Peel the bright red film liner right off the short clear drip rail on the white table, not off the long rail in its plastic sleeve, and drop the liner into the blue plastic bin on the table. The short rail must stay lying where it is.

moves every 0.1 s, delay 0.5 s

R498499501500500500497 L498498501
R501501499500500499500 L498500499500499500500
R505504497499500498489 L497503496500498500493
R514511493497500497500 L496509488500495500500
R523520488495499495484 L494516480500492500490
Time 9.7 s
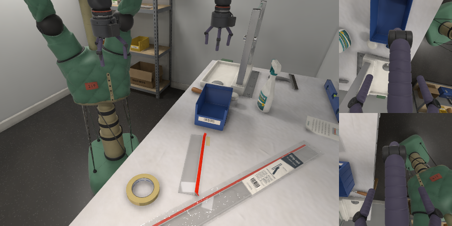C536 R448572429500600500405500468102e377484474 L559575483500600500405500468102e495484537

R534529483494499493500 L493524471500487500500
R542537478493499491484 L491531463500484500489
R547541475491499489500 L489535457499481500500
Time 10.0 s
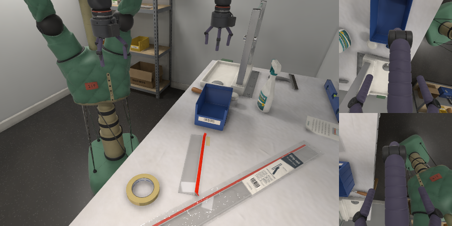C536 R448572429500600500405500468102e377484474 L559575483500600500405500468102e495484537

R550543474491499488484 L488539454499480500490
R550543474490499488500 L488539452499480499500
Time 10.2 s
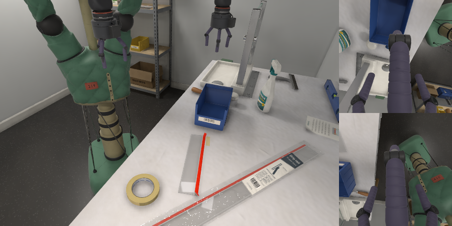C536 R450573428501600499405501468091e378485473 L559576482500600500406500466095e496485536

R551544474490499488485 L488540452499480499490
R551544474490499488500 L487540452499480500500
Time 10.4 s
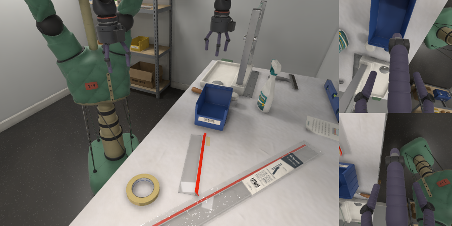C536 R455577426504600496405503468080e381488471 L558580478500600500408500461086e498487533

R551544474490499487485 L487540452499479500490
R551544473490498487500 L488540452499479500500
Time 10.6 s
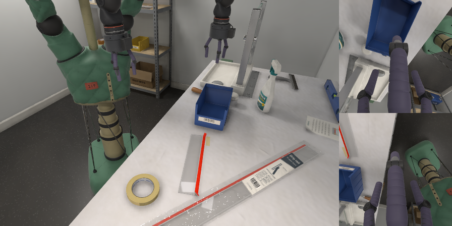C536 R463584422509599492406506467068e386492469 L557586471499600500413499451078e500490528

R551544473490498487485 L488540452499479500491
R551544473490499488500 L488542454499479500500
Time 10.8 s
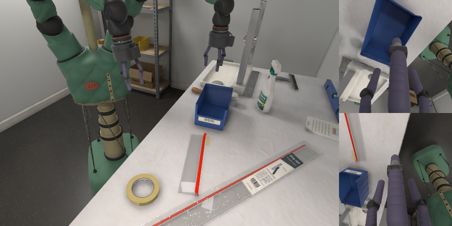C536 R471591417516598487407511466057e391497466 L555592463499600500419499442070e502494523

R551544474490499488485 L488543456499480500495
R551544474490499488500 L490546461500480499500
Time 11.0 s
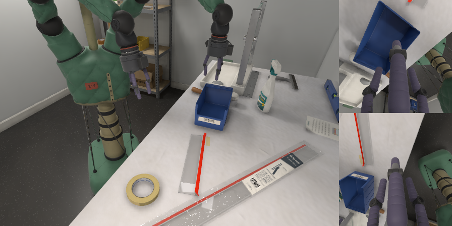C536 R479599413521596482407514465046e397503464 L553599455500600500426499433061e504498517

R551544474490499487490 L491548467499480499497
R549545475490499488500 L493549474499480499500
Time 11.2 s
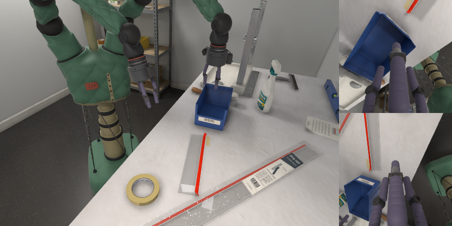C536 R488606408528593478409518463034e402510462 L551606447499600499435499424053e505504510

R545546477490499488500 L494550481499481500500
R536548481490499488495 L496548487499482500500
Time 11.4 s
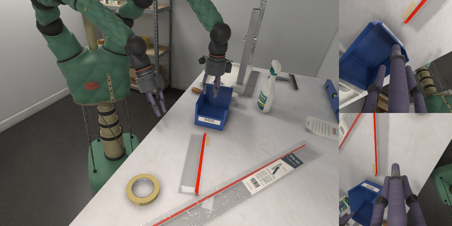C536 R496614404534590473410522461023e407519460 L550613439499600499444499417045e506510504

R525550487491499489500 L497545492499484500500
R514545492492499490500 L497537496499487499500
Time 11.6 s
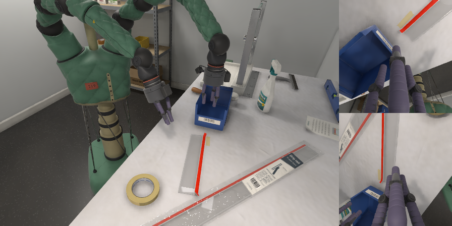C536 R505621399539587469412525460012e413529459 L548621432499600499454499411041e506517498

R506534497494499493500 L497527499500491499500
R501521500496499495500 L498516500
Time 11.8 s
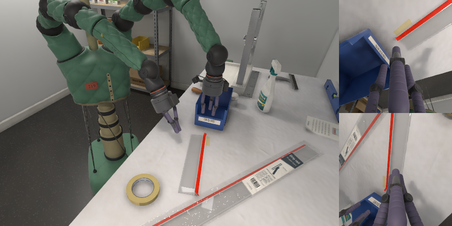C536 R513629395545582465414529458002e418540458 L547629427500600499464499407038e506524493

R499510501 L499507501500497500500
hold
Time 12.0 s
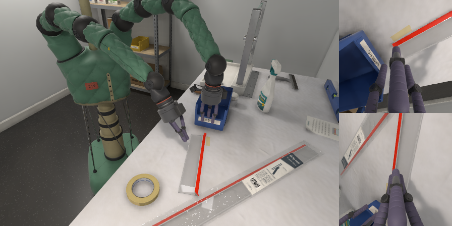C536 R520637391550578461416532456002e422553459 L546637425499600499474499403038e507530490

hold
hold
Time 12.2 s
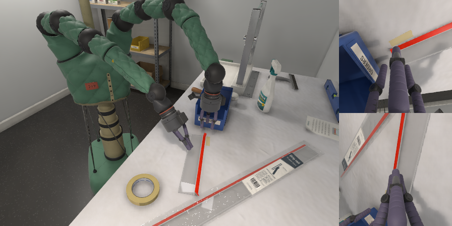C536 R523645389554573458418534454002e423564460 L546644424499600499482498402038e507535488

hold
hold
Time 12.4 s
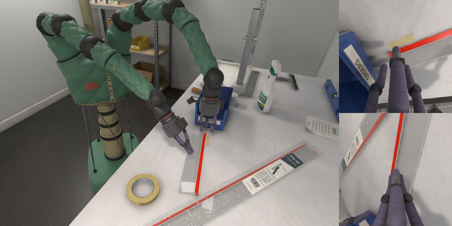C536 R524650389556570457419535453002e423570460 L546648423500600499486499401038e507538487

R497497502
R496496503 L498496501
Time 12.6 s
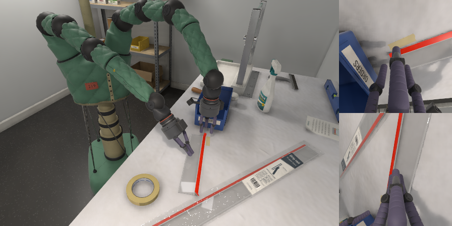C536 R524651389557569456420536452002e423572461 L546649424500600499487499401038e507539487

R495495503 L497496501
L497496501
hold
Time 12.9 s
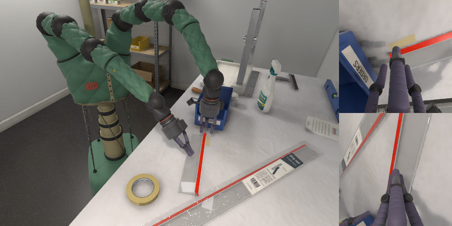C536 R524651389557569456420536452002e423572461 L546649424500600499487499401038e507539487

R497498503
hold
hold
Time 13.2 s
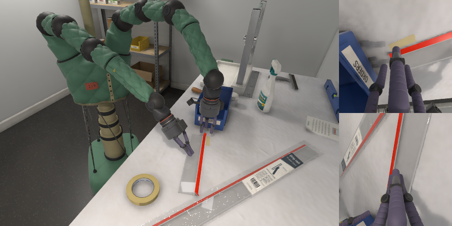C536 R524651389557569456420536452002e423571461 L546649424500600499487499401038e507539487

R498499502 L499500501
R499501501 L499503501
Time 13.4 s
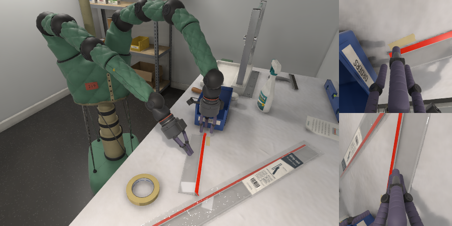C536 R524651389557569456420536452002e423571461 L546649424500600499487498401038e507538487

R500506501 L499508501
R501511501 L499513501
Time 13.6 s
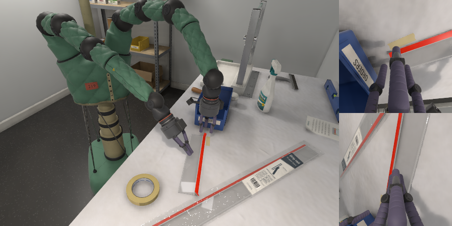C536 R524651389557570456420536452002e423570461 L546649424500600499487498401038e507538487

R500514503 L500515501
R498514504 L499516502
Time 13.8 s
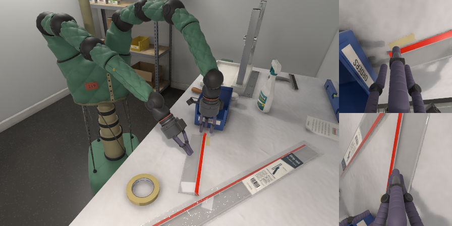C536 R524651389557569456420536452002e423570461 L546649424500600499487499401038e507538487

R496510504 L499513502
R496507503 L499509501
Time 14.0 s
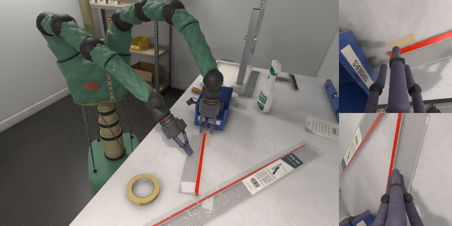C536 R524651389557569456420536452002e423571461 L546649424500600499487499401038e507539487

hold
hold
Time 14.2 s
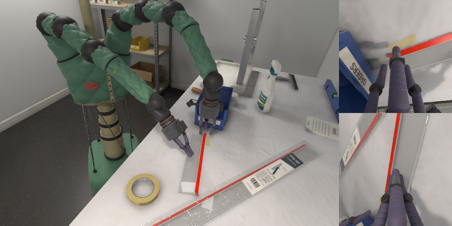C536 R524654389557570457420536452002e423573461 L546652424500600499487499401038e507541487

hold
L499499501499500500462
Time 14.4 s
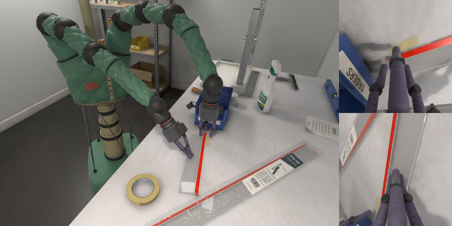C536 R525656389557570457420536452002e424576461 L546655424500600499487499401038e508543486

hold
hold
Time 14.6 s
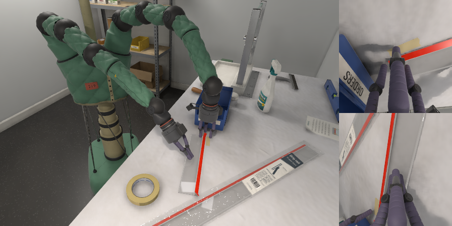C536 R525657389557569456420536452002e424577462 L546656424500600498487498401038e508544486

hold
hold
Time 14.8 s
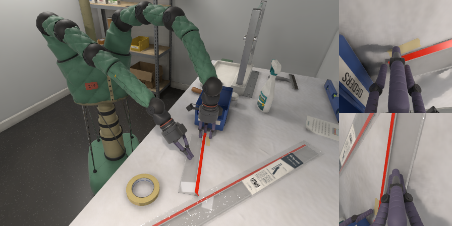C536 R525657389558569456420536452002e424578462 L546657424500600498487498401038e508545486

hold
hold
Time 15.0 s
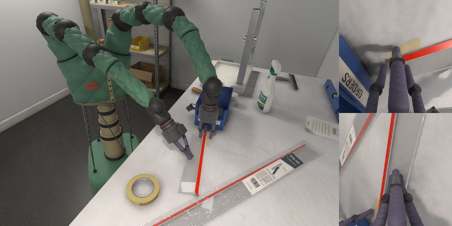C536 R525657389558569456420536452002e424578462 L546657424500600498487498401038e508545486

hold
L498495498500500499500
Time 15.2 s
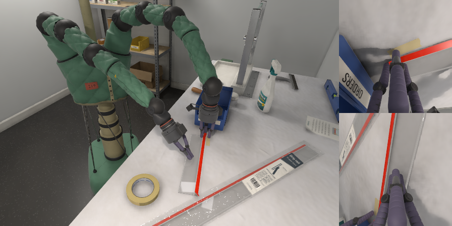C536 R525657389558569456420536452002e424578462 L546657424500600498487498401016e508545486

L497491494499500499500
L496486489498500498500
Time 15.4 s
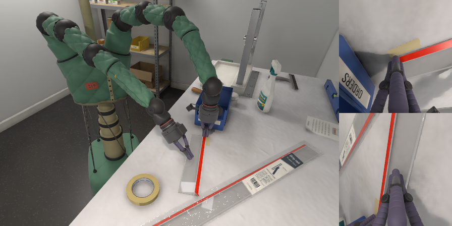C536 R525657389558569456420536452002e424578462 L546657424500600498487498401003e508545486

L495481484497500498500
L493473477495500497500
L491466470494500497500
L489460464493500496500
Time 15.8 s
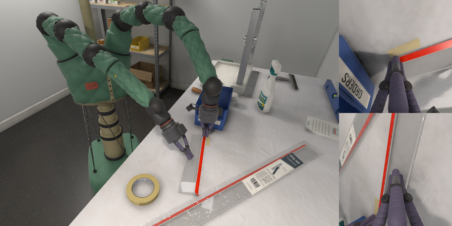C536 R525657389558569456420536452002e424578462 L546657424500600498487498401003e508545486

L488458462493500496500
L488456460492500496500
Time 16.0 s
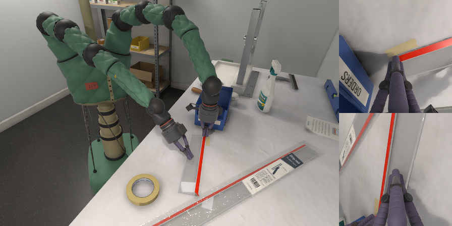C536 R525657389558569456420536452002e424578462 L546655422501600497487497401003e507544486

L489455459491500496500
L489455459491500496500
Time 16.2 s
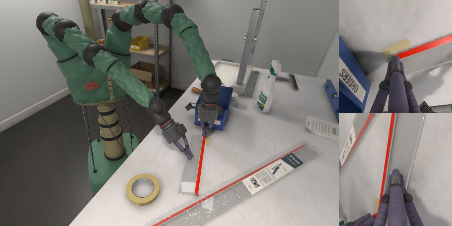C536 R525657389558569456420536452002e424578462 L545652419502600495487495401003e506542485

L488455458491500496500
L488455459492500496500
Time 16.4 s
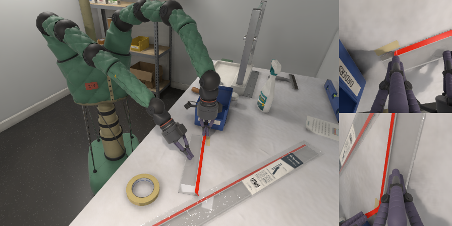C536 R525657389558569456420536452002e424578462 L543646413504600491487492401003e504539484

L488455459492500495500
L488454460492500495500
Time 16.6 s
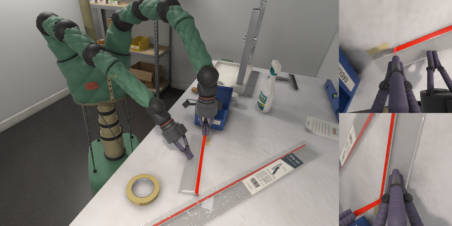C536 R525657389558569456420536452002e424578462 L541639407506599487487488402003e502535483

L489453462491500495500
L489450466492500496500
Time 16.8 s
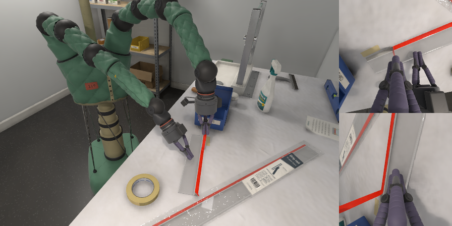C536 R525657389558569456420536452002e424578462 L540633400508598482487483402003e500533482

L490447469492501496500
L492444474492501496500
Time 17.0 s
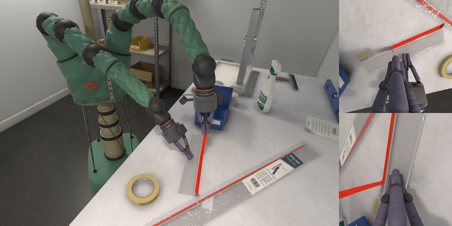C536 R525657389558569456420536452002e424578462 L538626393511597478486479403003e497531480

L493442479493500496500
L494441485494500497500
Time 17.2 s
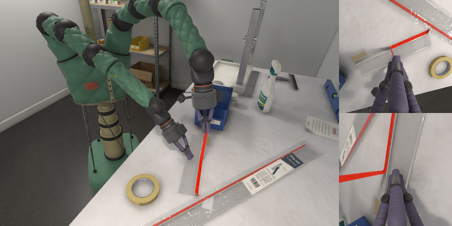C536 R525657389558569456420536452002e424578462 L536618386513595473486475404003e494529478

L495440490494500497500
L497445494495500498500
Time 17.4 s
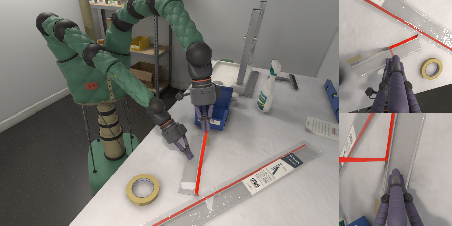C536 R525657389558569456420536452002e424578462 L535611380516594469485471405003e492528477

L497451498496500498500
L498464500
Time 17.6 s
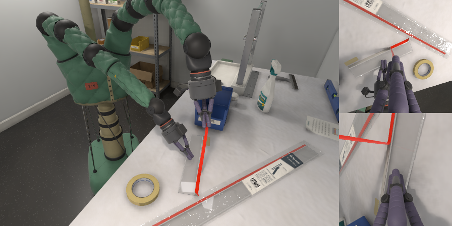C536 R525657389558569456420536452002e424578462 L533602376517592465484468407003e490525476

L498475501498500499500
L498485501
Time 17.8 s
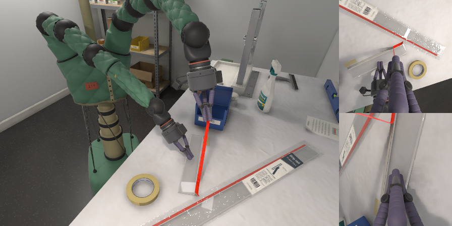C536 R525657389558569456420536452002e424578462 L533593373519590462483465408003e488522477

hold
hold
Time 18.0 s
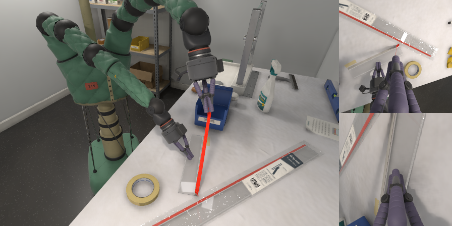C536 R525657389558569456420536452002e424578462 L532584371521589459483462409003e487519478

hold
hold
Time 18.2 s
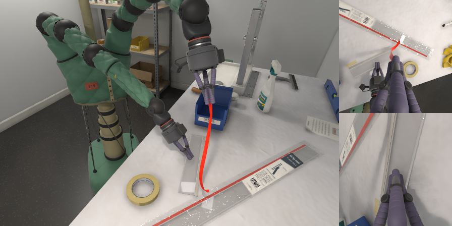C536 R525657389558569456420536452002e424578462 L532577371521588457483461410003e486516479

hold
hold
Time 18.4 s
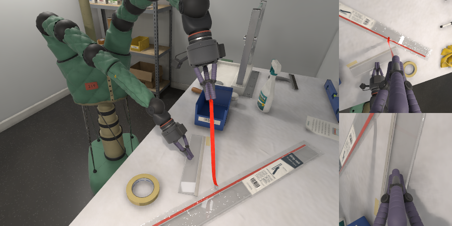C536 R525657389558569456420536452002e424578462 L532574371521588457482460410003e486515479

hold
hold
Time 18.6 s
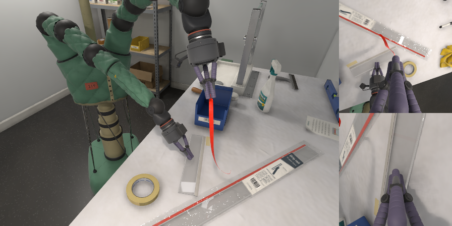C536 R525657389558569456420536452002e424578462 L532574371521587457482460410003e486515479

hold
hold
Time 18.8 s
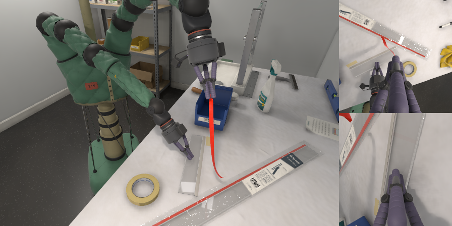C536 R525657389558569456420536452002e424578462 L532574371521587457482460410003e486515479

hold
hold
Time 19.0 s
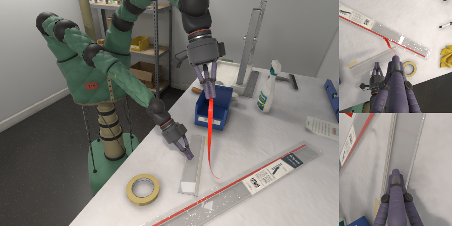C536 R525657389558569456420536452002e424578462 L532574371521587457482460410003e486515479

hold
hold
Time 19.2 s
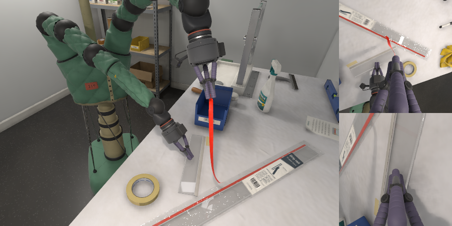C536 R525657389558569456420536452002e424578462 L532574371521587457482460410003e486515479

hold
hold
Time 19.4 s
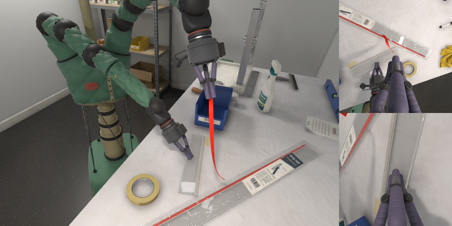C536 R525657389558569456420536452002e424578462 L532574371521587457482460410003e486515479

hold
hold
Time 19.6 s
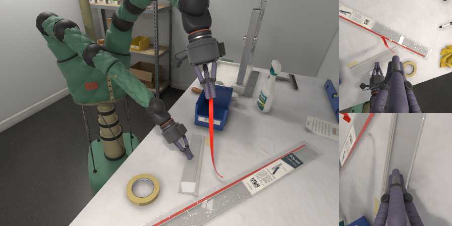C536 R525657389558569456420536452002e424578462 L532574371521587457482460410003e486515479

hold
hold
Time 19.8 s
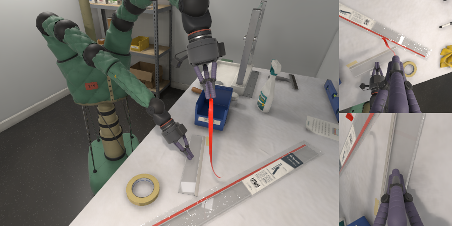C536 R525657389558569456420536452002e424578462 L532574371521587457482460410003e486515479

hold
hold
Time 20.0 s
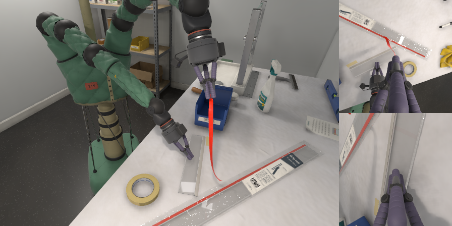C536 R525657389558569456420536452002e424578462 L532574371521587457482460410003e486515479

hold
hold
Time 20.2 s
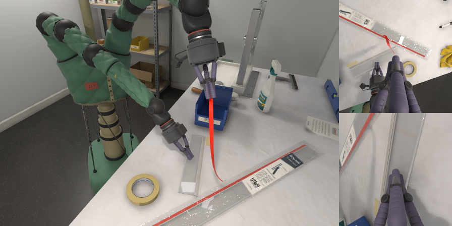C536 R525657389558569456420536452002e424578462 L532574371521587457482460410003e486515479

hold
hold
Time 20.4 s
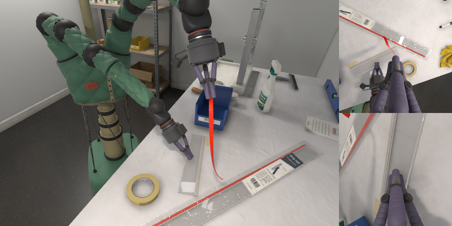C536 R525657389558569456420536452002e424578462 L532574371521587457482460410003e486515479

hold
hold
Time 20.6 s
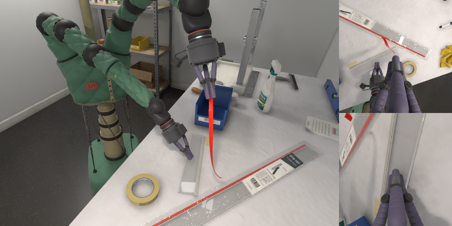C536 R525657389558569456420536452002e424578462 L532574371521587457482460410003e486515479

hold
hold
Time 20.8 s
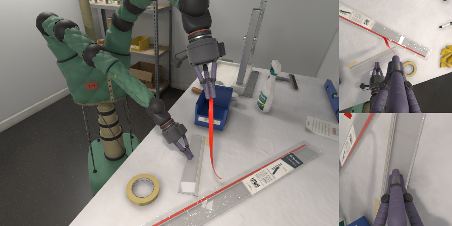C536 R525657389558569456420536452002e424578462 L532574371521587457482460410003e486515479

hold
hold
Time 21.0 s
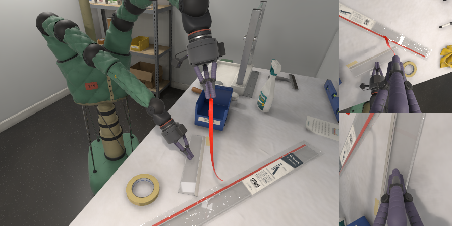C536 R525657389558569456420536452002e424578462 L532574371521587457482460410003e486515479

hold
hold
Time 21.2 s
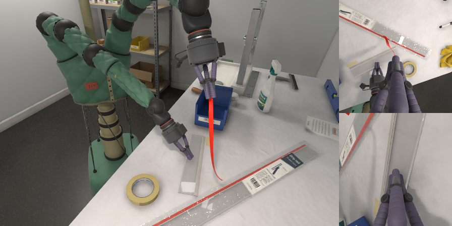C536 R525657389558569456420536452002e424578462 L532574371521587457482460410003e486515479

hold
hold
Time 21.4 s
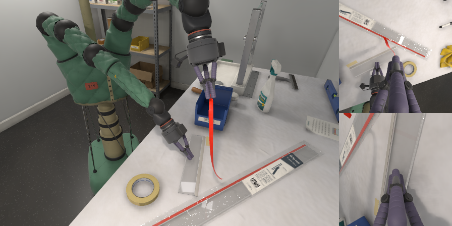C536 R525657389558569456420536452002e424578462 L532574371521587457482460410003e486515479

hold
hold
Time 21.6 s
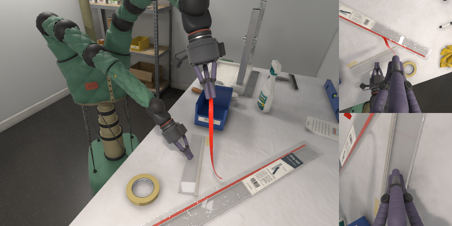C536 R525657389558569456420536452002e424578462 L532574371521587457482460410003e486515479

hold
hold
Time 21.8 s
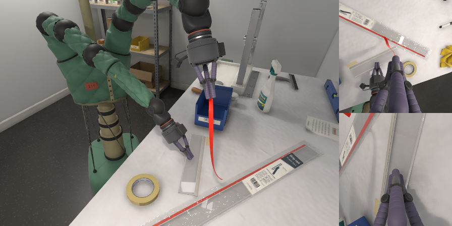C536 R525657389558569456420536452002e424578462 L532574371521587457482460410003e486515479

hold
hold
hold
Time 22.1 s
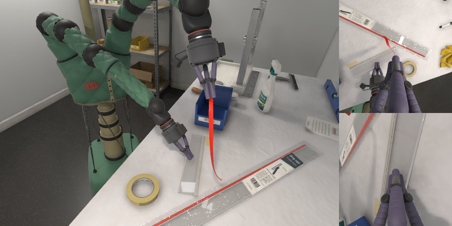C536 R525657389558569456420536452002e424578462 L532574371521587457482460410003e486515479

hold
hold
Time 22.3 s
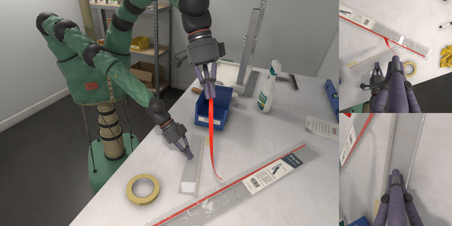C536 R525657389558569456420536452002e424578462 L532574371521587457482460410003e486515479

hold
hold
hold
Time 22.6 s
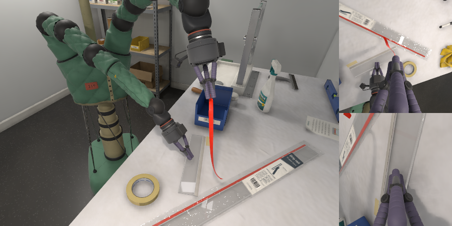C536 R525657389558569456420536452002e424578462 L532574371521587457482460410003e486515479

hold
hold
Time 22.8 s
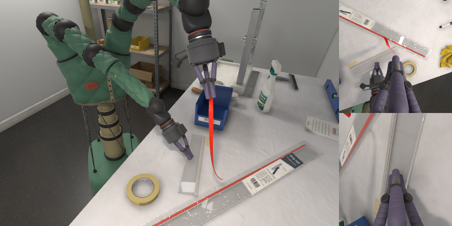C536 R525657389558569456420536452002e424578462 L532574371521587457482460410003e486515479

hold
hold
hold
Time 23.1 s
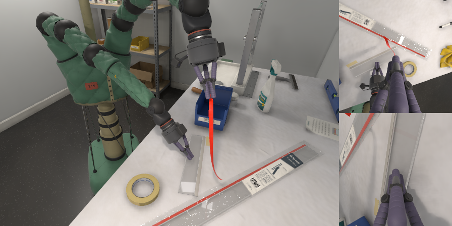C536 R525657389558569456420536452002e424578462 L532574371521587457482460410003e486515479

hold
hold
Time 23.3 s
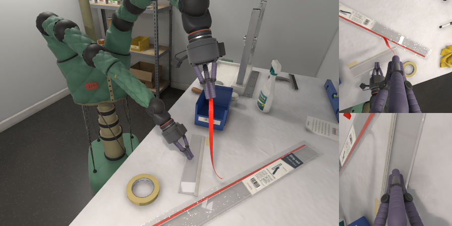C536 R525657389558569456420536452002e424578462 L532574371521587457482460410003e486515479

hold
hold
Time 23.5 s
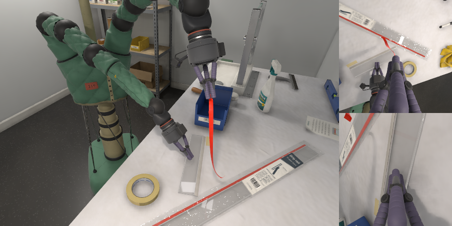C536 R525657389558569456420536452002e424578462 L532574371521587457482460410003e486515479

hold
hold
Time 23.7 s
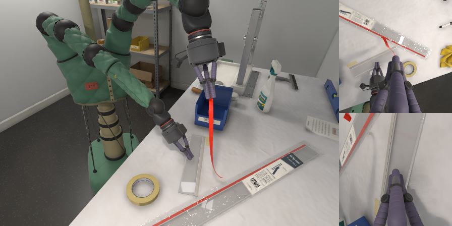C536 R525657389558569456420536452002e424578462 L532574371521587457482460410003e486515479

hold
hold
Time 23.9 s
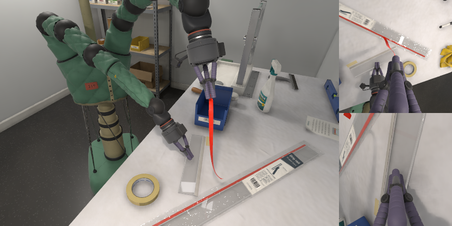C536 R525657389558569456420536452002e424578462 L532574371521587457482460410003e486515479

hold
hold
R496497504 L499497503
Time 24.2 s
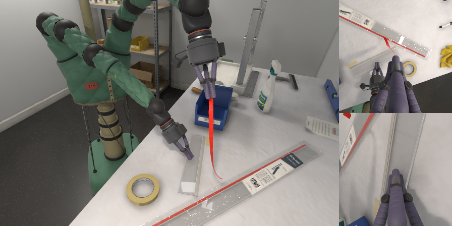C536 R525657389558569456420536452002e424578462 L532574371521587457482460410003e486515479

R496492504 L500495507501500500500
R496481504 L501491514
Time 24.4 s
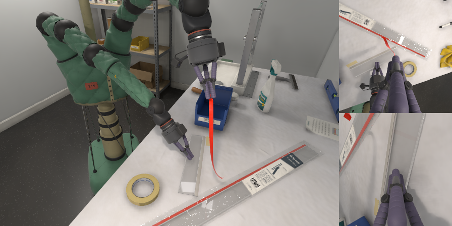C536 R525657389558569456420536452002e424578462 L532574371521587457482460410003e486515479

R495469503500500500510 L502486521502500500500
R491458502500500500507 L503480530503500500500
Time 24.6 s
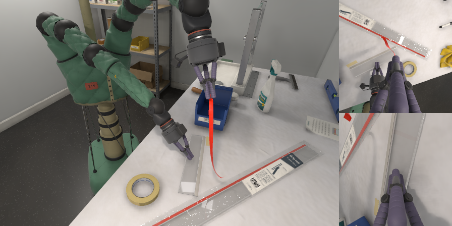C536 R525657389558569456420536452002e424578462 L532574371521587457482460410003e486515479

R486454502500500500515 L505477537504500501500
R481450501 L507473545505500501500
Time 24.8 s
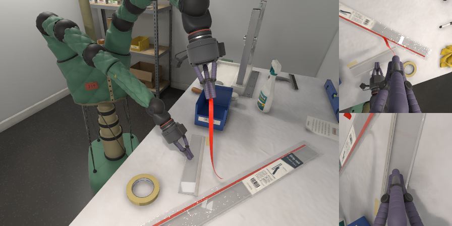C536 R524657389557569456420536452002e424578462 L532574371521588457482460410003e486515479

R477449501500500500529 L508470552506499502500
R474448501 L509466558507499502500
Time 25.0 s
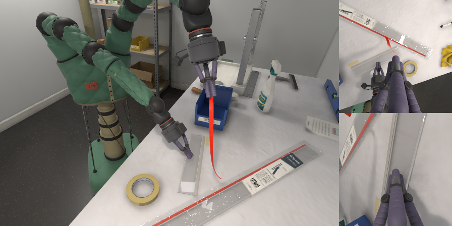C536 R524655390557569456420536452002e423576462 L533573373521588457482460410003e486513481

R470450501501500500537 L510465562507499502500
R466453500 L510466563507500502500
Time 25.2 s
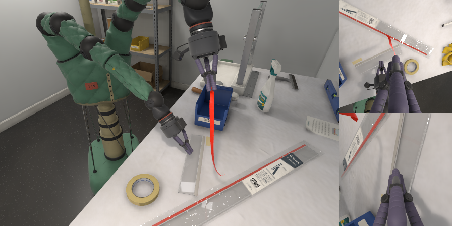C536 R523648390557569456420536452002e422570461 L533570378522588459482462409003e487509484

R462456500501500501530 L511468565507500502500
R459459500 L511472566508500501500
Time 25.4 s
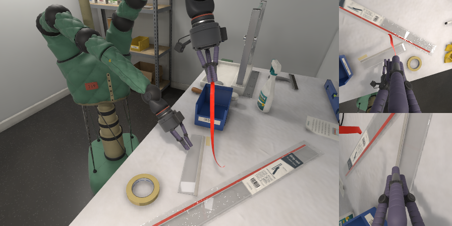C536 R520640390558569456420536452012e420562460 L535566385521590461483464408003e488505489

R457462500500500501537 L511475567508499501500
R458465500 L512478568508499501500
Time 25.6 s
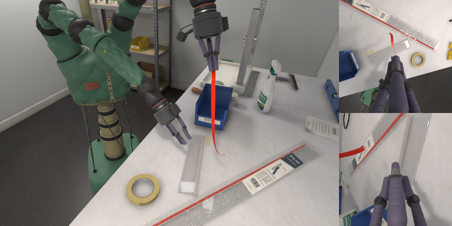C536 R517632390558569456420536452037e416553460 L537561394520591464484467407003e488499495

R461469500500501500515 L512481569507499502500
R469476500 L512485570507500502500
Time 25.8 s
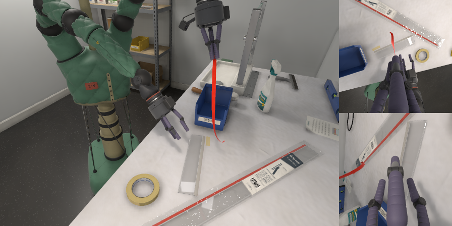C536 R511625389558569456420537452054e412545460 L539555404519593468484470406003e489494502

R478483500 L512488570507500502500
R487490500 L512491571507500502500
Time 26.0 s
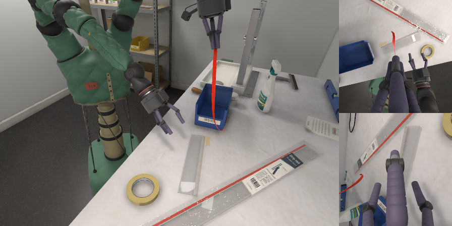C536 R505618389557569456420536452080e407537460 L541551415519594471484474405003e489489509

L513492570507499501500
L512494570507499501500
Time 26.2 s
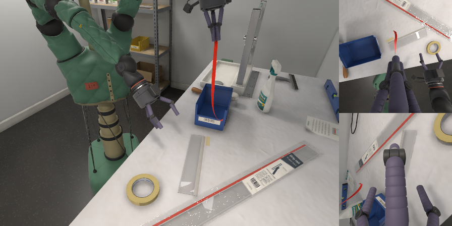C536 R498613389557569456420536452098e401530460 L543548426519595475485478404003e488486516

L511498568507499501500
L509509559506500501500
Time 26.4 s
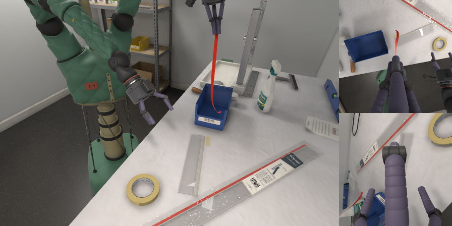C536 R494609389557569456420536452102e396525461 L545546437517596478485481403003e488483523

L507522547505500501500
L504532530
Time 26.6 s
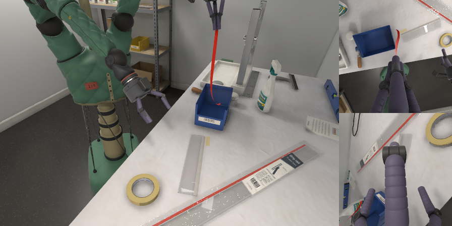C536 R492608389557569456420536453102e394523461 L548544448517597482485484402003e487480529

L502538516
L501541507
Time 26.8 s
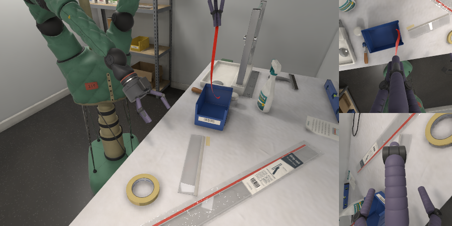C536 R492608389557569456420536453102e394523461 L550544459516598485486488402003e485478536

R498498501 L500545503
L501549500
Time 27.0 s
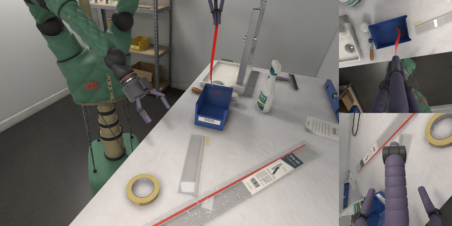C536 R492608389557569456420536453102e394523461 L552545469516598488486490401003e484477541

L502554499500500500500
L503559497
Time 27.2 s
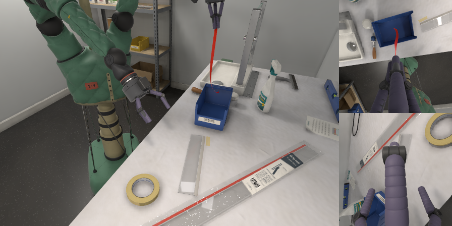C536 R492608389557569456420536453102e394523460 L553551474515598490486492401003e484477543

L504564496e525518480
L505567495e528520478
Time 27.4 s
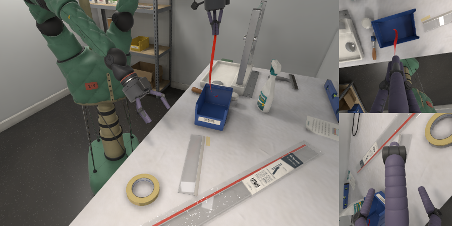C536 R492608389557569456420536453102e394523460 L553558474515598491486493401003e485477542

L505568495
L506567495
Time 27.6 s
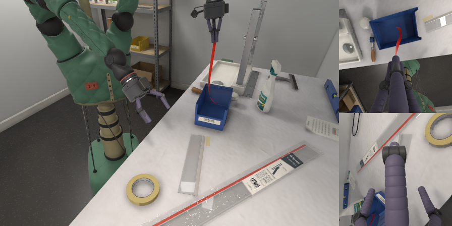C536 R491608389557569456420536453102e394523461 L554567474515598491486493401003e486479541

L505565495
L505559496
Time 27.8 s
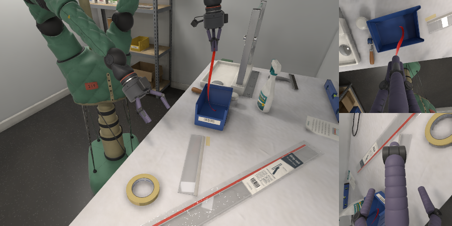C536 R491608389557569456420536453102e394523461 L555577474515599491486493401003e489481539

L504552497
L503542497
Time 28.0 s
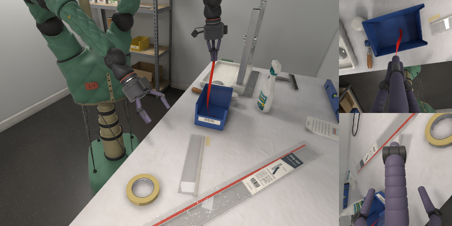C536 R492608389557569456420536453102e394523461 L556588473514599491486493401003e493484536

L502534498
L501524499
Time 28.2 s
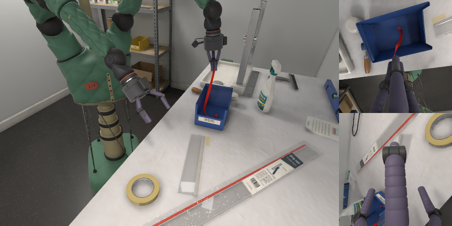C536 R492608389557569456420536453102e394523461 L557599472514599491486493401003e498488532

L501515499
hold
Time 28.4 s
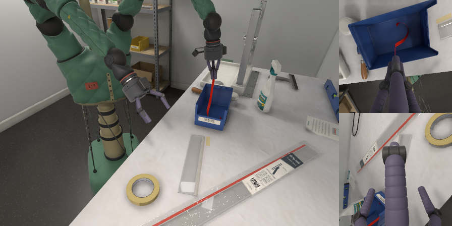C536 R492608389557569456420536453102e394523461 L558609471514599491486493401003e502493528

L499502500
hold
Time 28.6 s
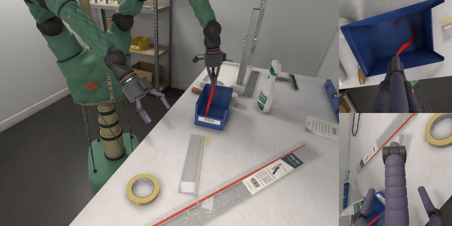C536 R492608389557569456420536453102e394523461 L559616470514599491486493401003e505497526

hold
hold
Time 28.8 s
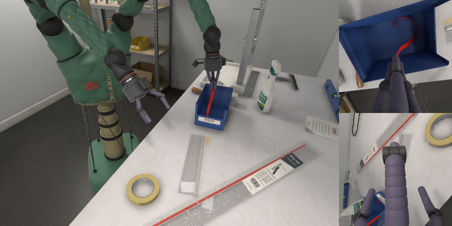C536 R491608389557569456420536453102e394523461 L559621470515598491486493401003e507500524

hold
hold
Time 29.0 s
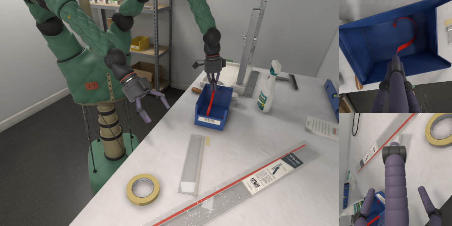C536 R491608389557569456420536453102e394523461 L559622470515598491486493401003e508501524

R500499500
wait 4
L499498501500500500537
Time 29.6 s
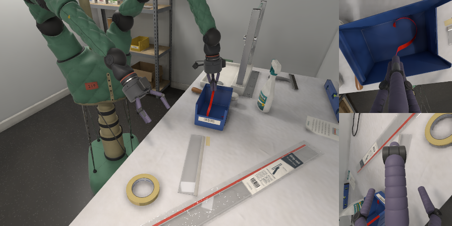C536 R491608389557569456420536453102e394523461 L559622470515598491486493401003e508501524

hold
hold
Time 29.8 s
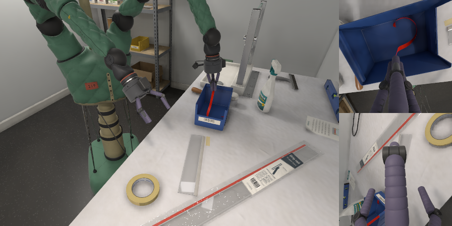C536 R492608389557569456420536453102e394523460 L559622470515598491486493401003e508501524

hold
hold
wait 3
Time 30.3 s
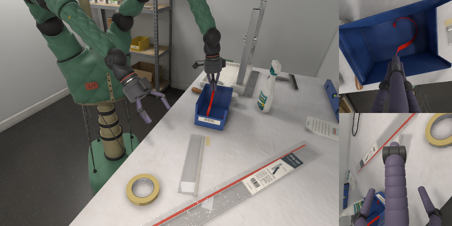C536 R492608389557569456420536453102e394523460 L559622470515598491486493401003e508501524

hold
hold
L498497501500500500529
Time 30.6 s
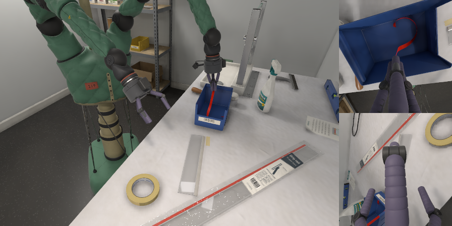C536 R492608389557569456420536453102e394523460 L559622470515598491486493401003e508501524

L497494501
L496489502500500500530
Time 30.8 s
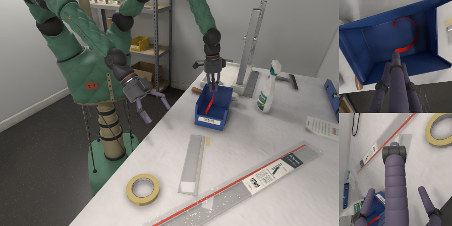C536 R492608389557569456420536453102e394523460 L559622470515598491486493401026e508501524

L494479503
L492470505500500499513
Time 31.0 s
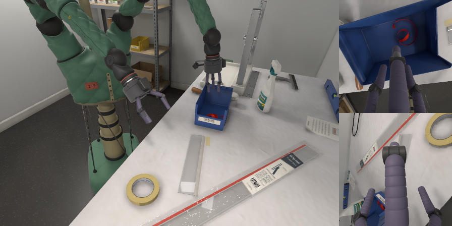C536 R492608389557569456420536453102e394523460 L559622470515598491486493401040e508501524

L489459507
L486452508500500500515
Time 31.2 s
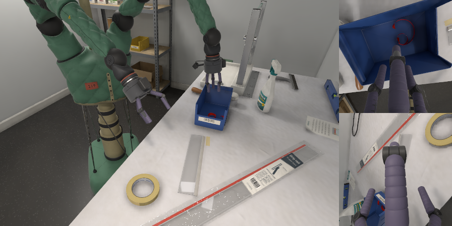C536 R492608389557569456420536453102e394523460 L559622470515598491486493401048e508501524

L487451508
L488456508500500501505
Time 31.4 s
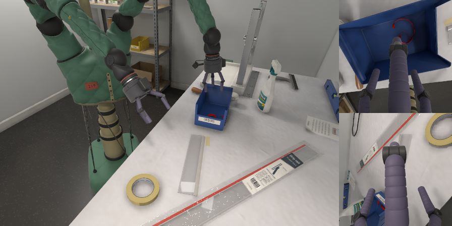C536 R492608389557569456420536453102e394523460 L559621470514599491486493401078e507501524

L491466506
R499498501 L493477504
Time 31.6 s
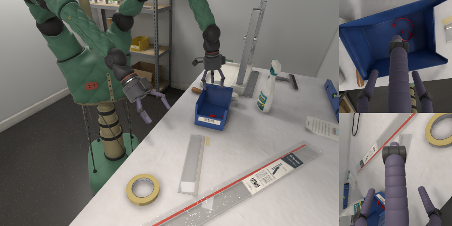C536 R492608389557569456420536453102e394523460 L558617471515598491486493401085e506498525

L495487503
hold
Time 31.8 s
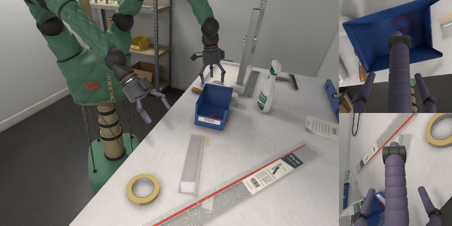C536 R492608389557569456420536453102e394523460 L556610472515598491486493401097e502493528

L498496501
hold
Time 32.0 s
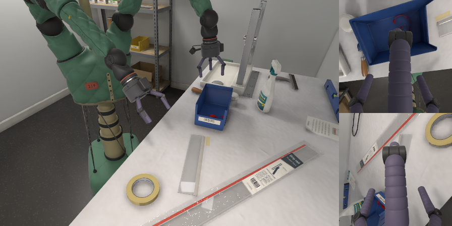C536 R492608389557569456420536453102e394523460 L554603473515598491486493401102e499489531

hold
hold
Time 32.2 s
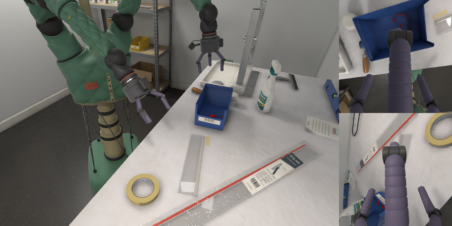C536 R492608389557569456420536453102e394523460 L553599474515598491486493401102e497487533

hold
hold
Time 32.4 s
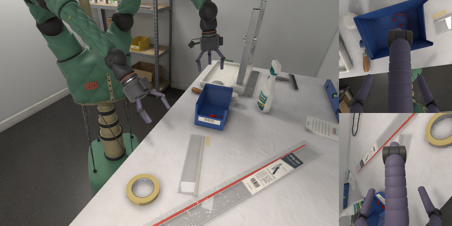C536 R492608389557569456420536453102e394523460 L553597474515598491486493401102e496486534

hold
hold
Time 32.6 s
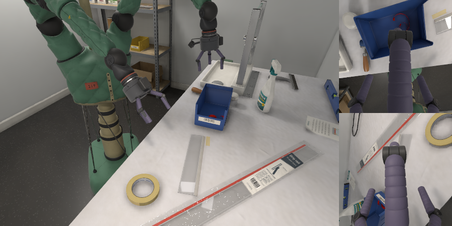C536 R492608389557569456420536453102e394523460 L553597474515598491486493401102e496486534

hold
hold
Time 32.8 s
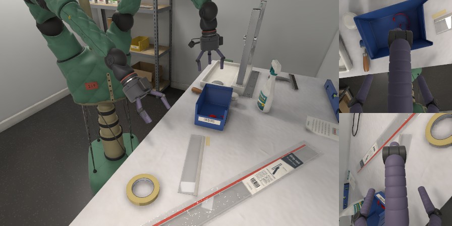C536 R492608389557569456420536453102e394523460 L553597474515599491486493401102e496486534

hold
hold
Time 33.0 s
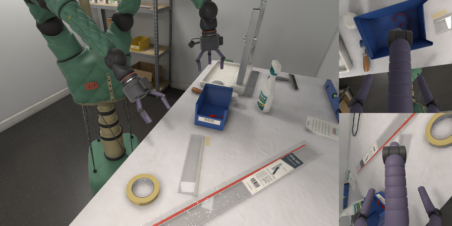C536 R492608389557569456420536453102e394523460 L553597474514599491486493401102e496486534

hold
hold
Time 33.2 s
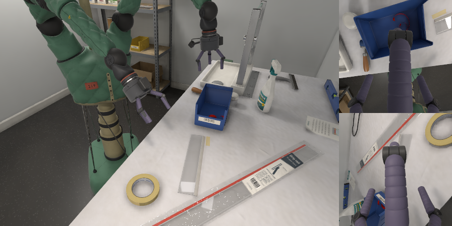C536 R492608389557569456420536453102e394523460 L553597474514599491486493401102e496486534

done
